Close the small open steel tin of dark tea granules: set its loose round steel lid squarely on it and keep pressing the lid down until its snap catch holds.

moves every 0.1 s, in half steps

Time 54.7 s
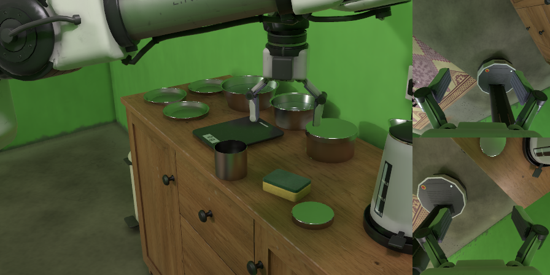C525 R531592461500600500595500470096e540517385 L377592585500600500595500470096e356495521

R497498495 L497498497
R499498498501500498500
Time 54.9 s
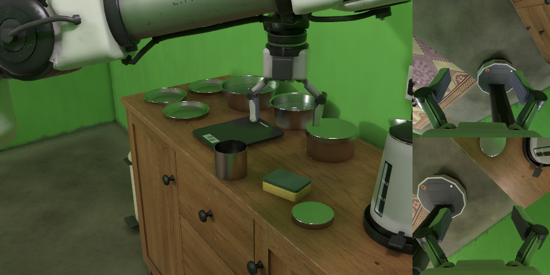C525 R531592461500600500595500470096e540517385 L377592585500600500595500470096e356495521

R505498504504502495500
R516498515511506491500 L498500499
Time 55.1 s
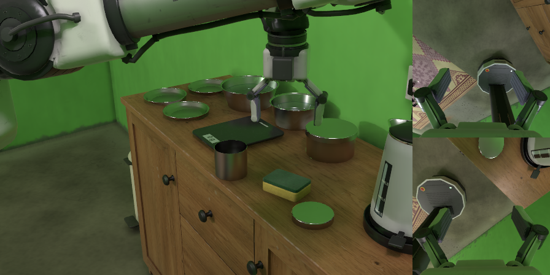C525 R531592462502600501595499469096e540516386 L377592585500600500595500470096e356495521

R531498530517510484500
R542498543525512480500
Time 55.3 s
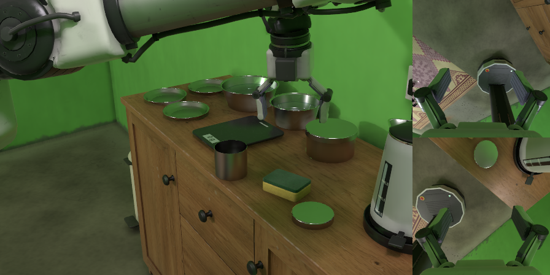C525 R534592465507600506594496466096e540515386 L377592585500600500595500470096e356495521

R549492560532512476500
R552484573541510472500
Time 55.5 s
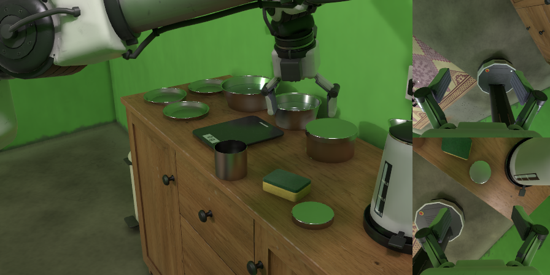C525 R541592473517597519591491460096e539512388 L377592585500600500595500470096e357495521

R550476587548506472500
R541468595553500476500
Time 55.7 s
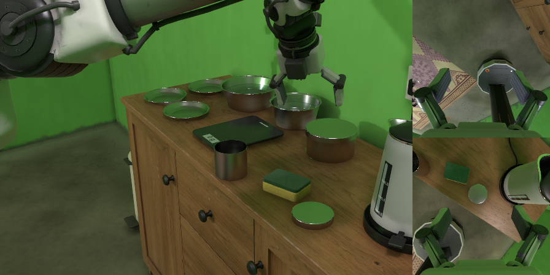C525 R546589483527590534590490457096e539508391 L377592585500600500595500470096e356495521

R525464601556492481500
R507464600555484489500
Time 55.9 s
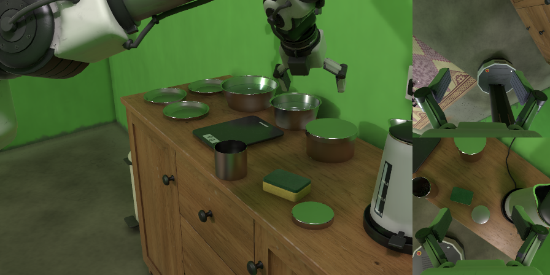C525 R549586493530580551591493458096e538505395 L377592585500600500595500470096e357495521

R488470592549478497500
R471482579538474507500
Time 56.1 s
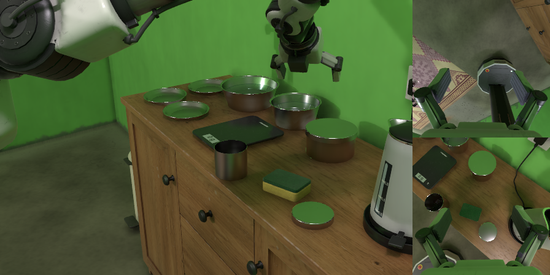C525 R548584501527573562593497463096e537502400 L377592585500600500595500470096e357495521

R459500563525472515500
R455522541512472522500
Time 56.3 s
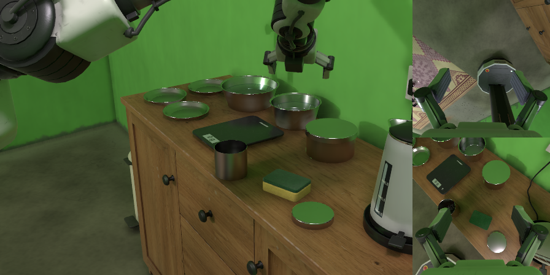C525 R544584508518568571596505472096e536499406 L377592585500600500595500470096e357495521

R455540520497474524500
R458556500482478526500
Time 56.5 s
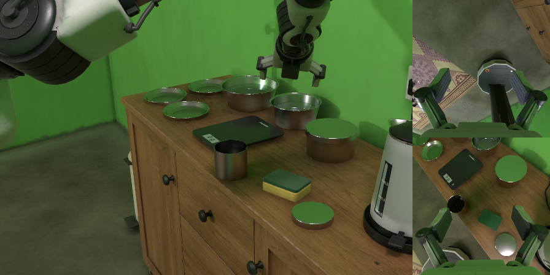C525 R540588511505570572597513481096e535498413 L377592585500600500595500470096e357495521

R465564484472482523500
R474570467463488520500
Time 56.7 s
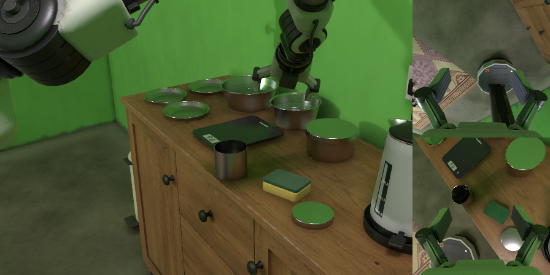C525 R535597510492577563597521486096e534497420 L377592585500600500595500470096e357495521

R483574451452492513500
R494572442448498508500
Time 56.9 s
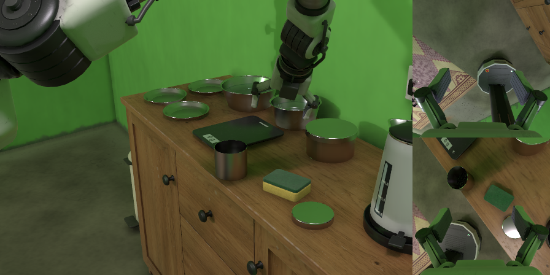C525 R534604506488585552596523485096e532498426 L377592585500600500595500470096e357495521

R503566438449502502500
R511556439451504496500
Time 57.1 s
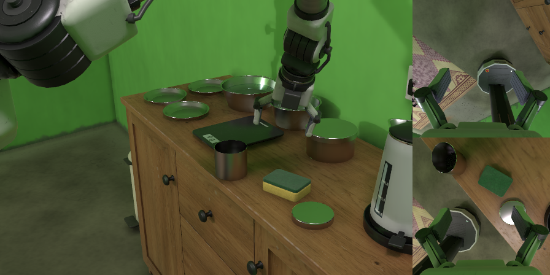C525 R535613498487594532596520480096e531499431 L377592585500600500595500470096e357495521

R519546441453506491500
R523536450460508486500
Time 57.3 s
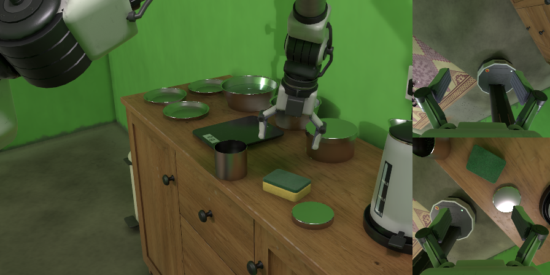C525 R537616494489597521596515476096e530500436 L377592585500600500595500470096e357495521

R523526457467508486500
R520518466475506486500
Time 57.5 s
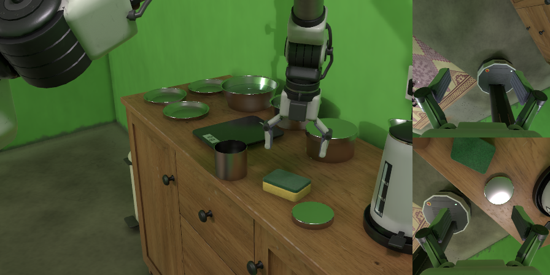C525 R541620489496600507596506471096e529502440 L377592585500600500595500470096e357495521

R515510477482504489500
R506504485488502492500
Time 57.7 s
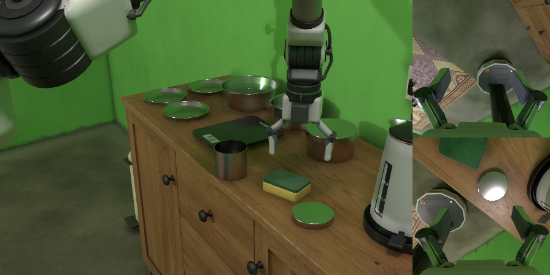C525 R542622487499600502595501470096e528502442 L377592585500600500595500470096e357495521

hold
hold
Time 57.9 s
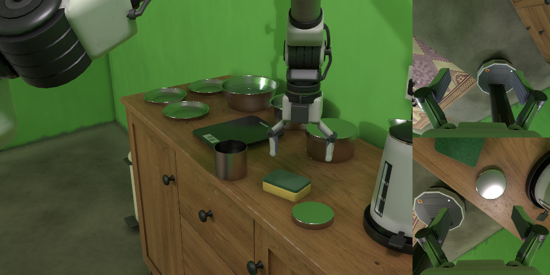C525 R542622486500600500595500470096e527502443 L377592585500600500595500470096e356495521

hold
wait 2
R495494496
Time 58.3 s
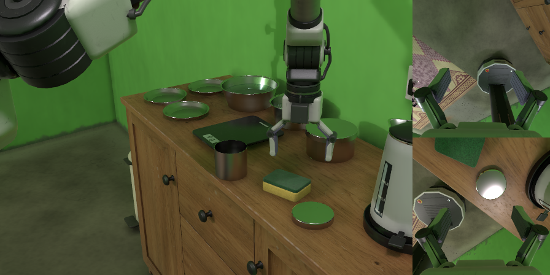C525 R542622487500600500595500470096e527502443 L377592585500600500595500470096e357495521

hold
hold
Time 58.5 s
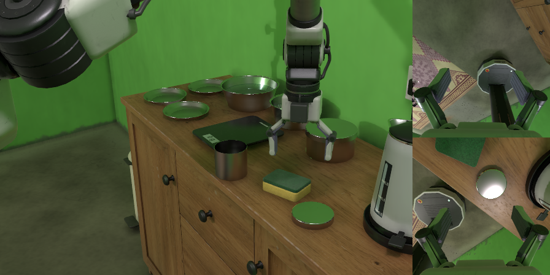C525 R542621486500600500595500470096e527502443 L377592585500600500595500470096e357495521

hold
R510518493
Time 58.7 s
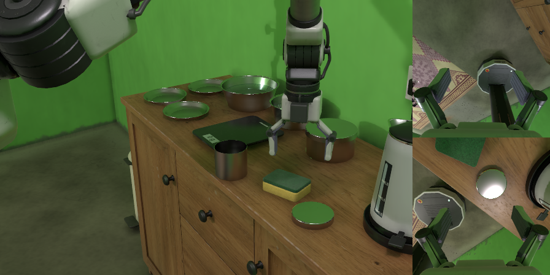C525 R542622486500600500595500470096e527502443 L377592585500600500595500470096e357495521

R522542490
R529568487
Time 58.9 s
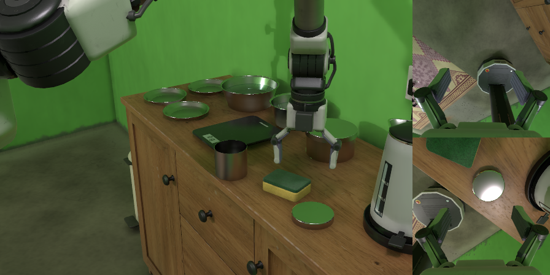C525 R545627485500600500595500470096e528506444 L377592585500600500595500470096e357495521

R526582489
R517592492
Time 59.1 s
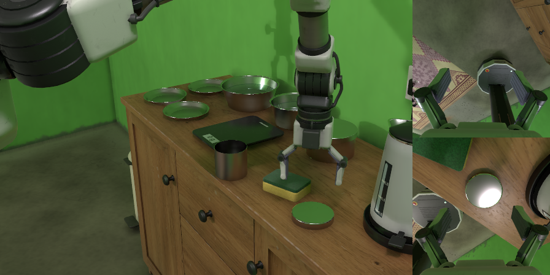C525 R548634484499600499595500470096e528513448 L377592585500600500595500470096e357495521

R507590496
R501580496
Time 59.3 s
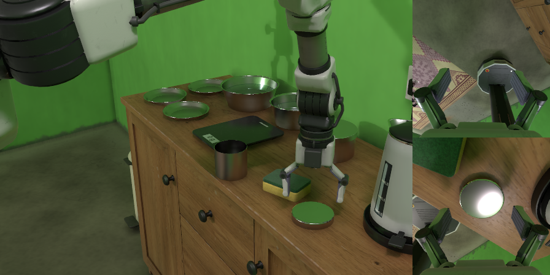C525 R549644484499600499595500470096e527521453 L377592585500600500595500470096e357495521

R499564498
R497544497
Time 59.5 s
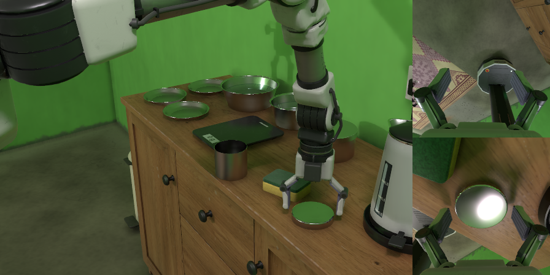C525 R549653484500600499595500470096e526527456 L377592585500600500595500470096e356495521

R496526499
R498510499
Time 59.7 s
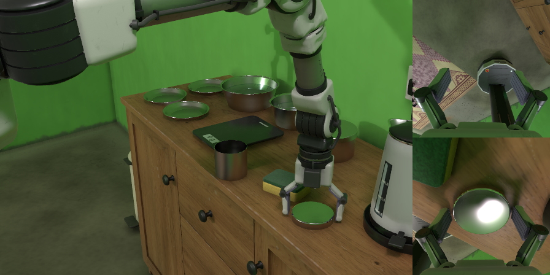C525 R549655484500600499595500470096e525530457 L377592585500600500595500470096e356495521

R498502499
hold
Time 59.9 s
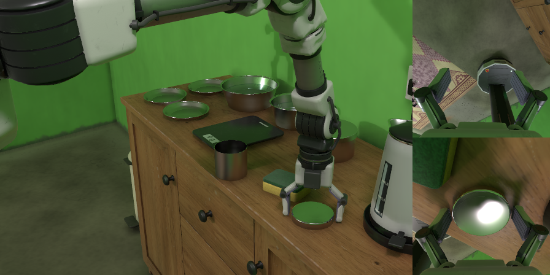C525 R549656484500600500595500470096e525531458 L377592585500600500595500470096e357495521

hold
R497496497
R497496497500502500476
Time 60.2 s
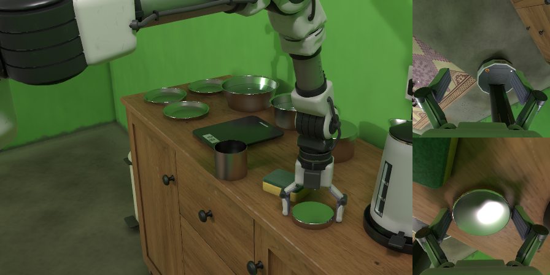C525 R549656484500600500595500470096e525531458 L377592585500600500595500470096e356495521

hold
hold
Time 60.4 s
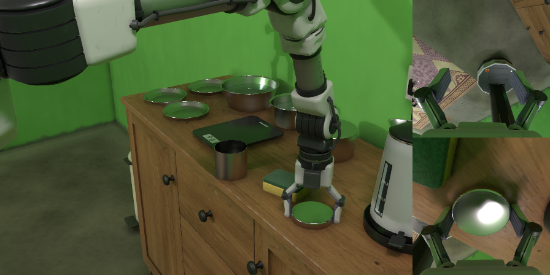C525 R549656484500600500595500469087e525531457 L377592585500600500595500470096e356495521

hold
R498484499
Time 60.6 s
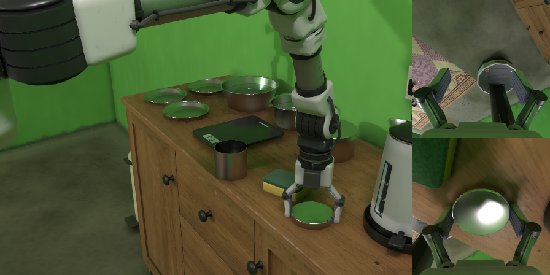C525 R549656484500600500595500469087e525531457 L377592585500600500595500470096e356495521

R496464501
R491438508
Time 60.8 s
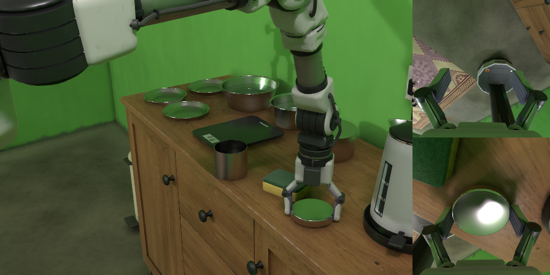C525 R549653485500600500595500469087e526528456 L377592585500600500595500470096e357495521

R482418518
R472410533496500501500
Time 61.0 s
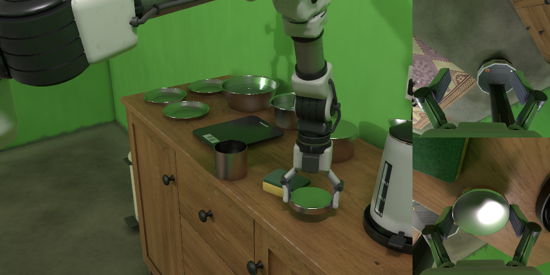C525 R548645486500600500595500469087e526521454 L377592585500600500595500470096e356495521

R461412547493500502500
R456422560491500504500
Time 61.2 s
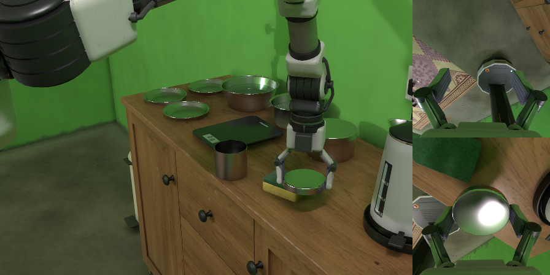C525 R544636491500600498595500469087e524514456 L377592585500600500595500470096e356495521

R449434569491500504500
R445446576491498504500
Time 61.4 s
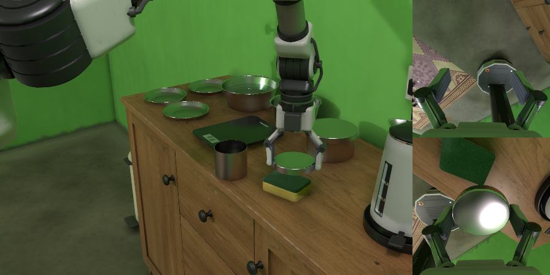C525 R539629498499600495595500469087e518510461 L377592585500600500595500470096e357495521

R442456579493498504500
R439464582493500504500
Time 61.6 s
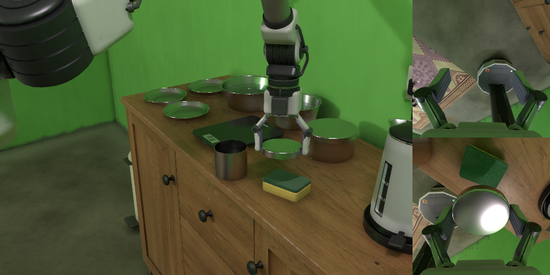C525 R534625506498600491595499470087e512508467 L377592585500600500595500470096e357495521

R437470582493500504500
R436478584493500504500
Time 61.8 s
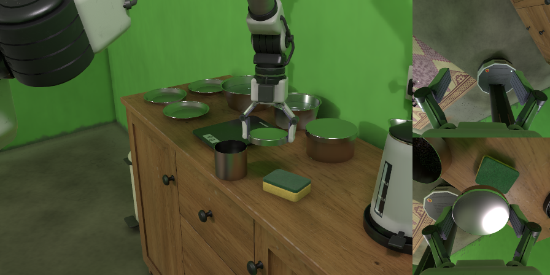C525 R529623513497599489595499470087e504509474 L377592585500600500595500470096e357495521

R438484586494500505500
R441492583495500503500
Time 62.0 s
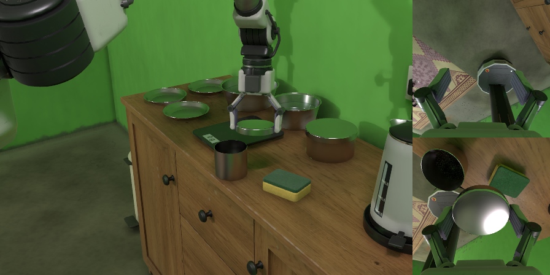C525 R521620524496599485595500470087e498512480 L377592585500600500595500470096e357495521

R444498578495500503500
R450502567495500503500
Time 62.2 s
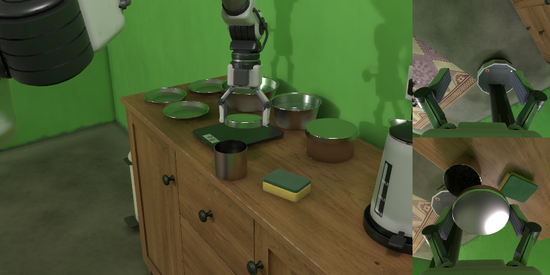C525 R515620532495598483595499470087e492517484 L377592585500600500595500470096e357495521

R461506549
R475504528
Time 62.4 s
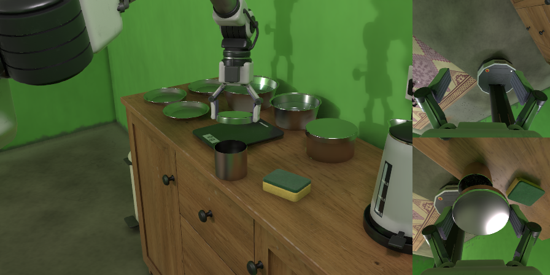C525 R511620538494598481595500470087e488523487 L377592585500600500595500470096e357495521

R487502511
R496498499
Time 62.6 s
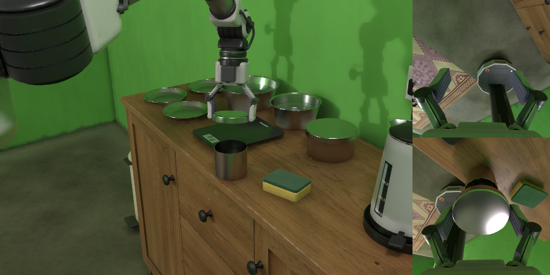C525 R510621540494598481595500470087e487524488 L377592585500600500595500470096e357495521

hold
hold
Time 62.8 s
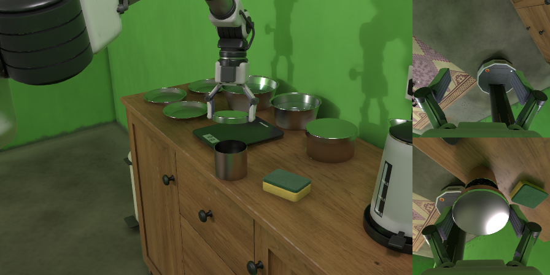C525 R510621540494598482595500470087e487524488 L377592585500600500595500470096e356495521

L499498498
hold
R501498496
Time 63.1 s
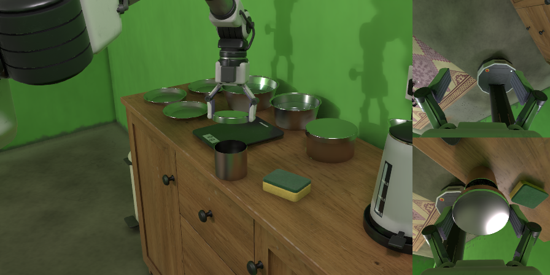C525 R510621540494598482595500470087e487524488 L377592585500600500595500470096e356495521

hold
R501498496
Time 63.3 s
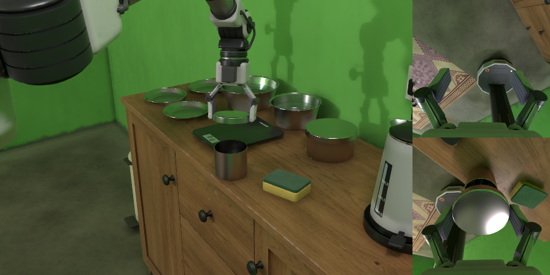C525 R510621540494598482595500470087e487524488 L377592585500600500595500470096e356495521

hold
hold
hold
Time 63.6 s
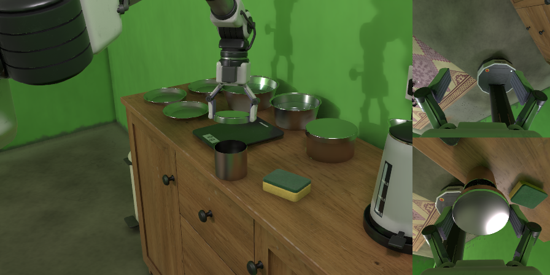C525 R510621540494598482595500470087e487525488 L377592585500600500595500470096e357495521

R494528492
R493556488
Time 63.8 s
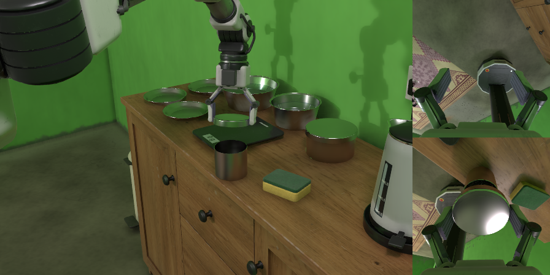C525 R510623540494598482595500470087e487526488 L377592585500600500595500470096e357495521

R495566488
R498556493
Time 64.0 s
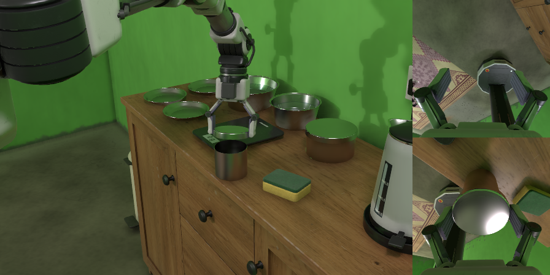C525 R510632538494598481595500470087e487532488 L377592585500600500595500470096e357495521

R497536495
R495520494
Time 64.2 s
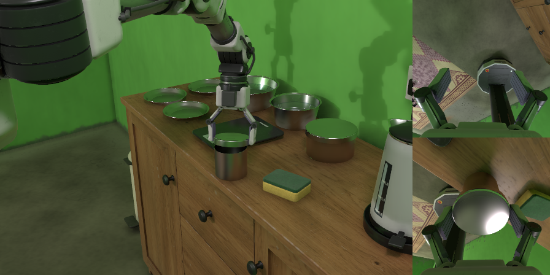C525 R510636538494598481595500470087e487536488 L377592585500600500595500470096e357495521

R495506488
R493502481502500499500
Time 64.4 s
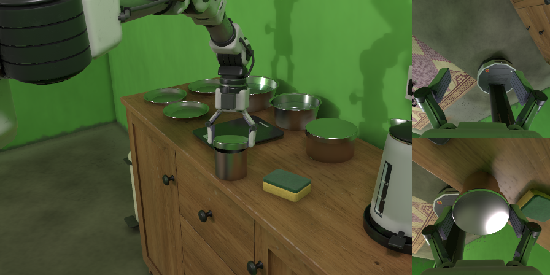C525 R509636538494598482595500470087e487536488 L377592585500600500595500470096e357495520

R494498484509500496500
R496500491516500494500
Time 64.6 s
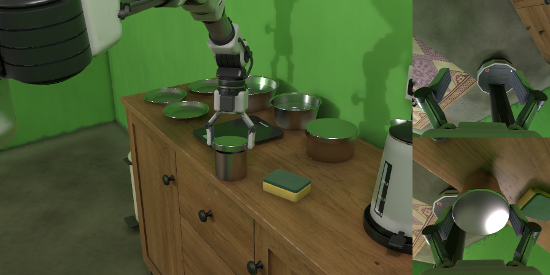C525 R509637536496599486595500470087e487532488 L377592585500600500595500470096e357495521

R498504493521500493500
R498508493520500495500
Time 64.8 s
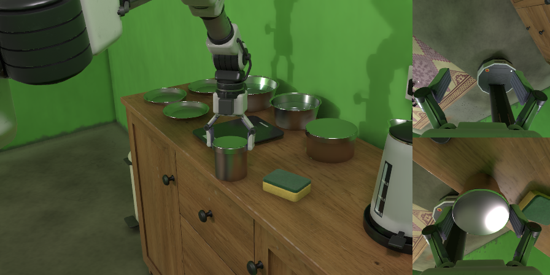C525 R509638536498600493595500470087e488527488 L377592585500600500595500470096e356495521

R497510495516500496500
R499512498511500497500
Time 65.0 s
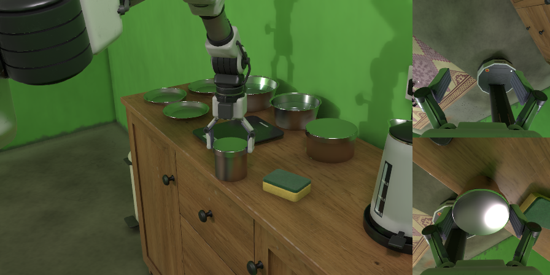C525 R509639535499600499595500470087e488525487 L377592585500600500595500470096e357495521

R498514499
R499514498502500499500
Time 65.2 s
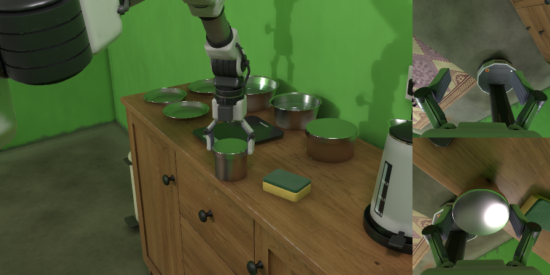C525 R509640536500600500595500470087e489525487 L377592585500600500595500470096e357495521

R499516498
R499520498
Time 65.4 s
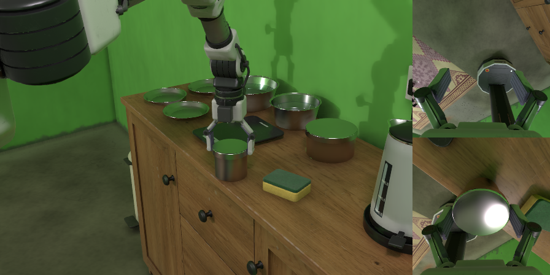C525 R509640535500600501595500470087e488526487 L377592585500600500595500470096e357495521

hold
R499520498
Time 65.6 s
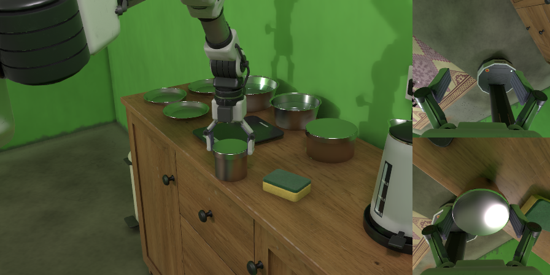C525 R509640535500600501595500470087e489526487 L377592584500600500595500470096e357495521

hold
hold
R499506498
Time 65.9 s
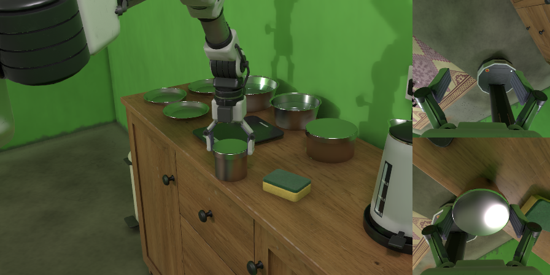C525 R509640536500600501595500470087e488526487 L377592585500600500595500470096e357495521

R499492498
R499480498
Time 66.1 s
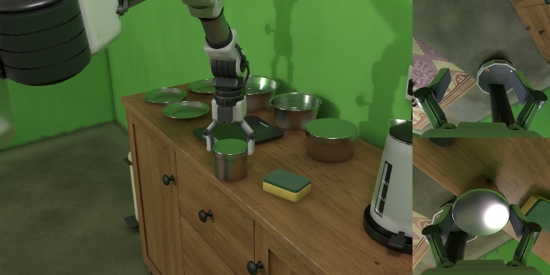C525 R509640536500600500595500470087e488525487 L377592585500600500595500470096e357496521

R497472497
R497476495
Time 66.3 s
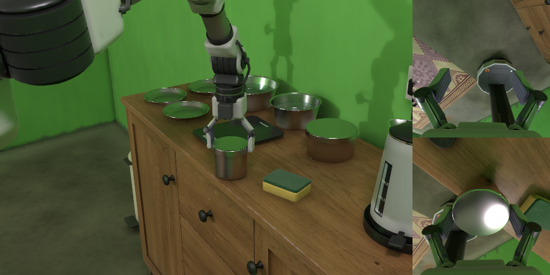C525 R509638536500600500595500470087e488523487 L377592585500600500595500470096e357495521

R497488495
hold
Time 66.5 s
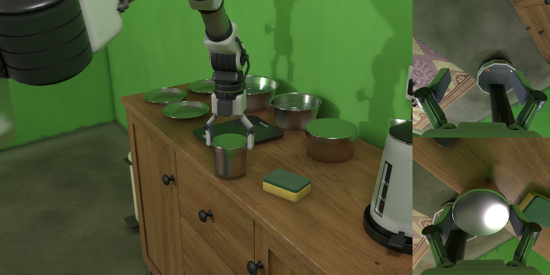C525 R508636535500600500595500470087e488522487 L377592585500600500595500470096e356495520

hold
hold
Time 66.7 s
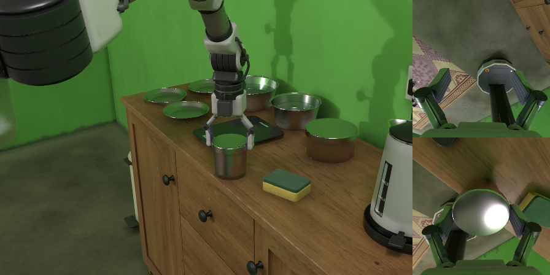C525 R509636535500600500595500470087e488522487 L377592585500600500595500470096e357495521

R499496498
hold
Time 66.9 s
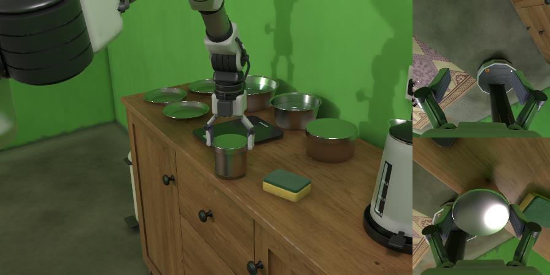C525 R509637536500600500595500470087e488522487 L377592585500600500595500470096e357495521

R497494497
hold
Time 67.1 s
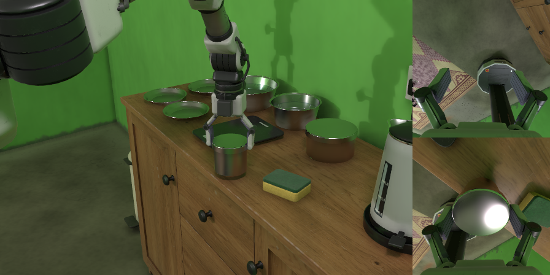C525 R508636535500600500595500470087e488522487 L377592585500600500595500470096e357495520

hold
hold
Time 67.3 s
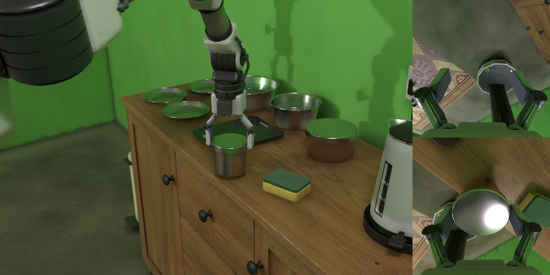C525 R508636535500600500595500470087e488522487 L377592585500600500595500470096e357495521

R499506498
R499514498
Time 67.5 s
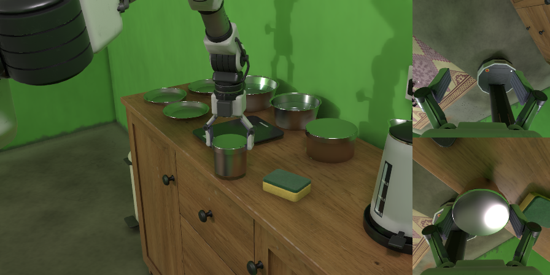C525 R508637535500600500595500470087e488522487 L377592585500600500595500470096e357495521

R499516498
R499510498
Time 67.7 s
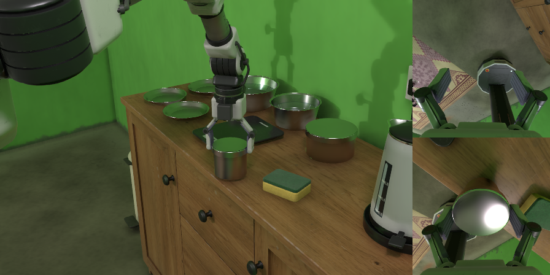C525 R508639535500600500595500470087e488524487 L377592585500600500595500470096e357495521

R499504498
hold
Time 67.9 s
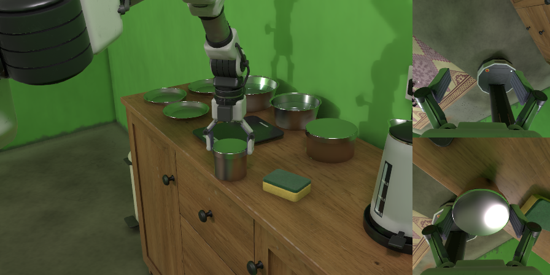C525 R508640536500600500595500470087e488525487 L377592585500600500595500470096e357495521

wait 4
R499498498
hold
hold
hold
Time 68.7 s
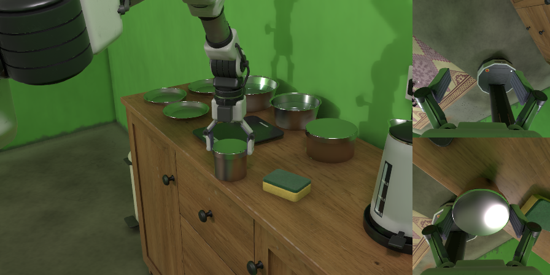C525 R508640535500600500595500470087e488525487 L377592585500600500595500470096e357495521

R499498498500500500510
hold
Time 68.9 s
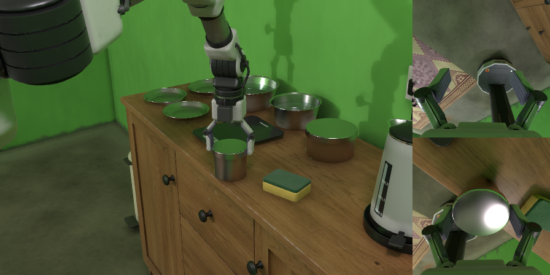C525 R508640535500600500595500470087e488525487 L377592585500600500595500470096e357495521

hold
hold
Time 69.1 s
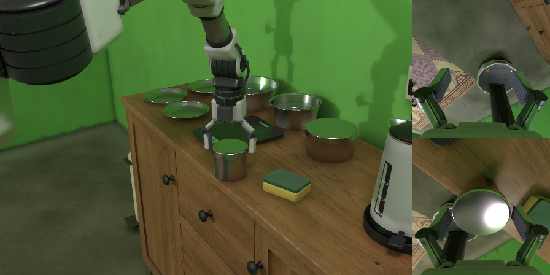C525 R508640535500600500595500470096e488525487 L377592585500600500595500470096e357495521

R499488498
R499468498
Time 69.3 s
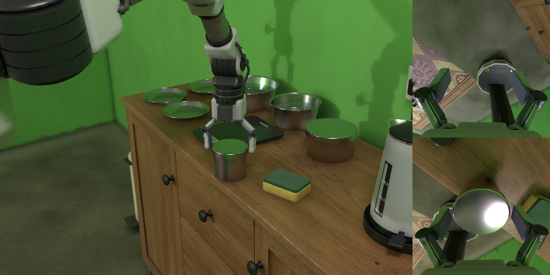C525 R508639535500600500595500470096e488525487 L377592585500600500595500470096e357495521

R497442495
R496422493
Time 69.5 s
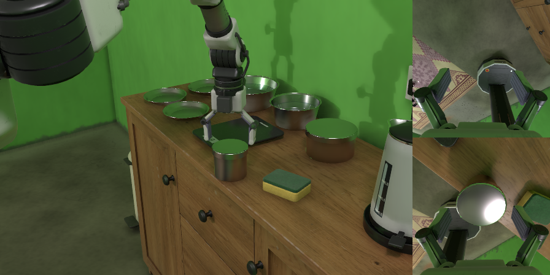C525 R508634535500600500595500470096e488519486 L377592585500600500595500470096e357495521

R495414488
R495414482
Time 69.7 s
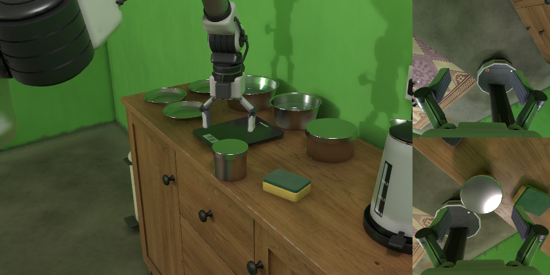C525 R508625534500600501595500470096e488512484 L377592585500600500595500470096e357495521

R493424479
R493440479
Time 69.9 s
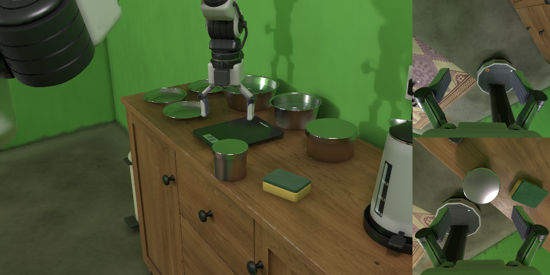C525 R507617533500600501595500470096e488504482 L377592585500600500595500470096e357495521

R494460484
hold
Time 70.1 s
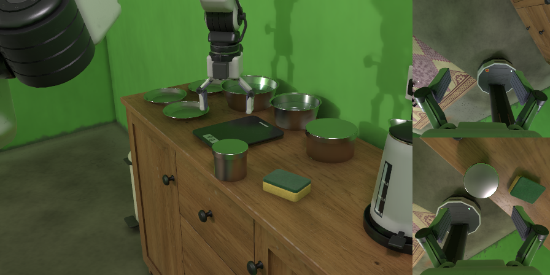C525 R507612531500600501595500470096e488500480 L377592585500600500595500470096e357495521

hold
hold
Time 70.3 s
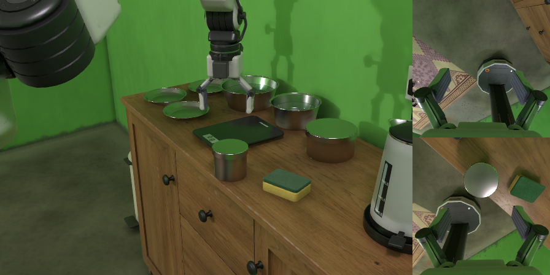C525 R507612531500600500595500470096e488499480 L377592585500600500595500470096e357495521

R499498498
hold
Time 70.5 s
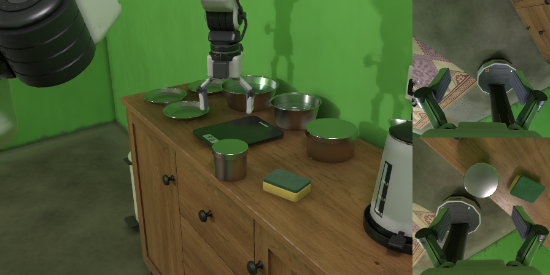C525 R507612531500600500595500470096e488499480 L377592585500600500595500470096e357495521

hold
hold
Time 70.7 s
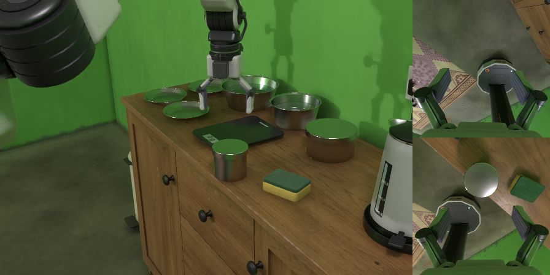C525 R507612531500600500595500470096e488499480 L377592585500600500595500470096e357495521

hold
hold
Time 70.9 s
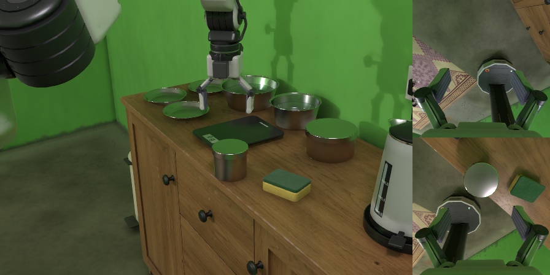C525 R507612531500600500595500470096e488499480 L377592585500600500595500470096e357495521

hold
hold
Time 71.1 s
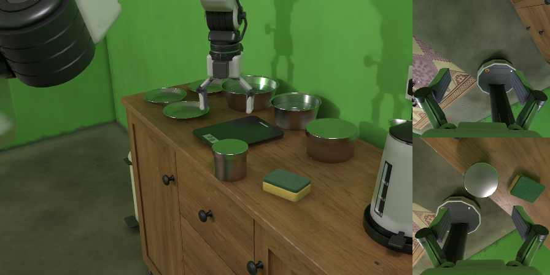C525 R507612531500600500595500470096e488499480 L377592585500600500595500470096e357495521

done
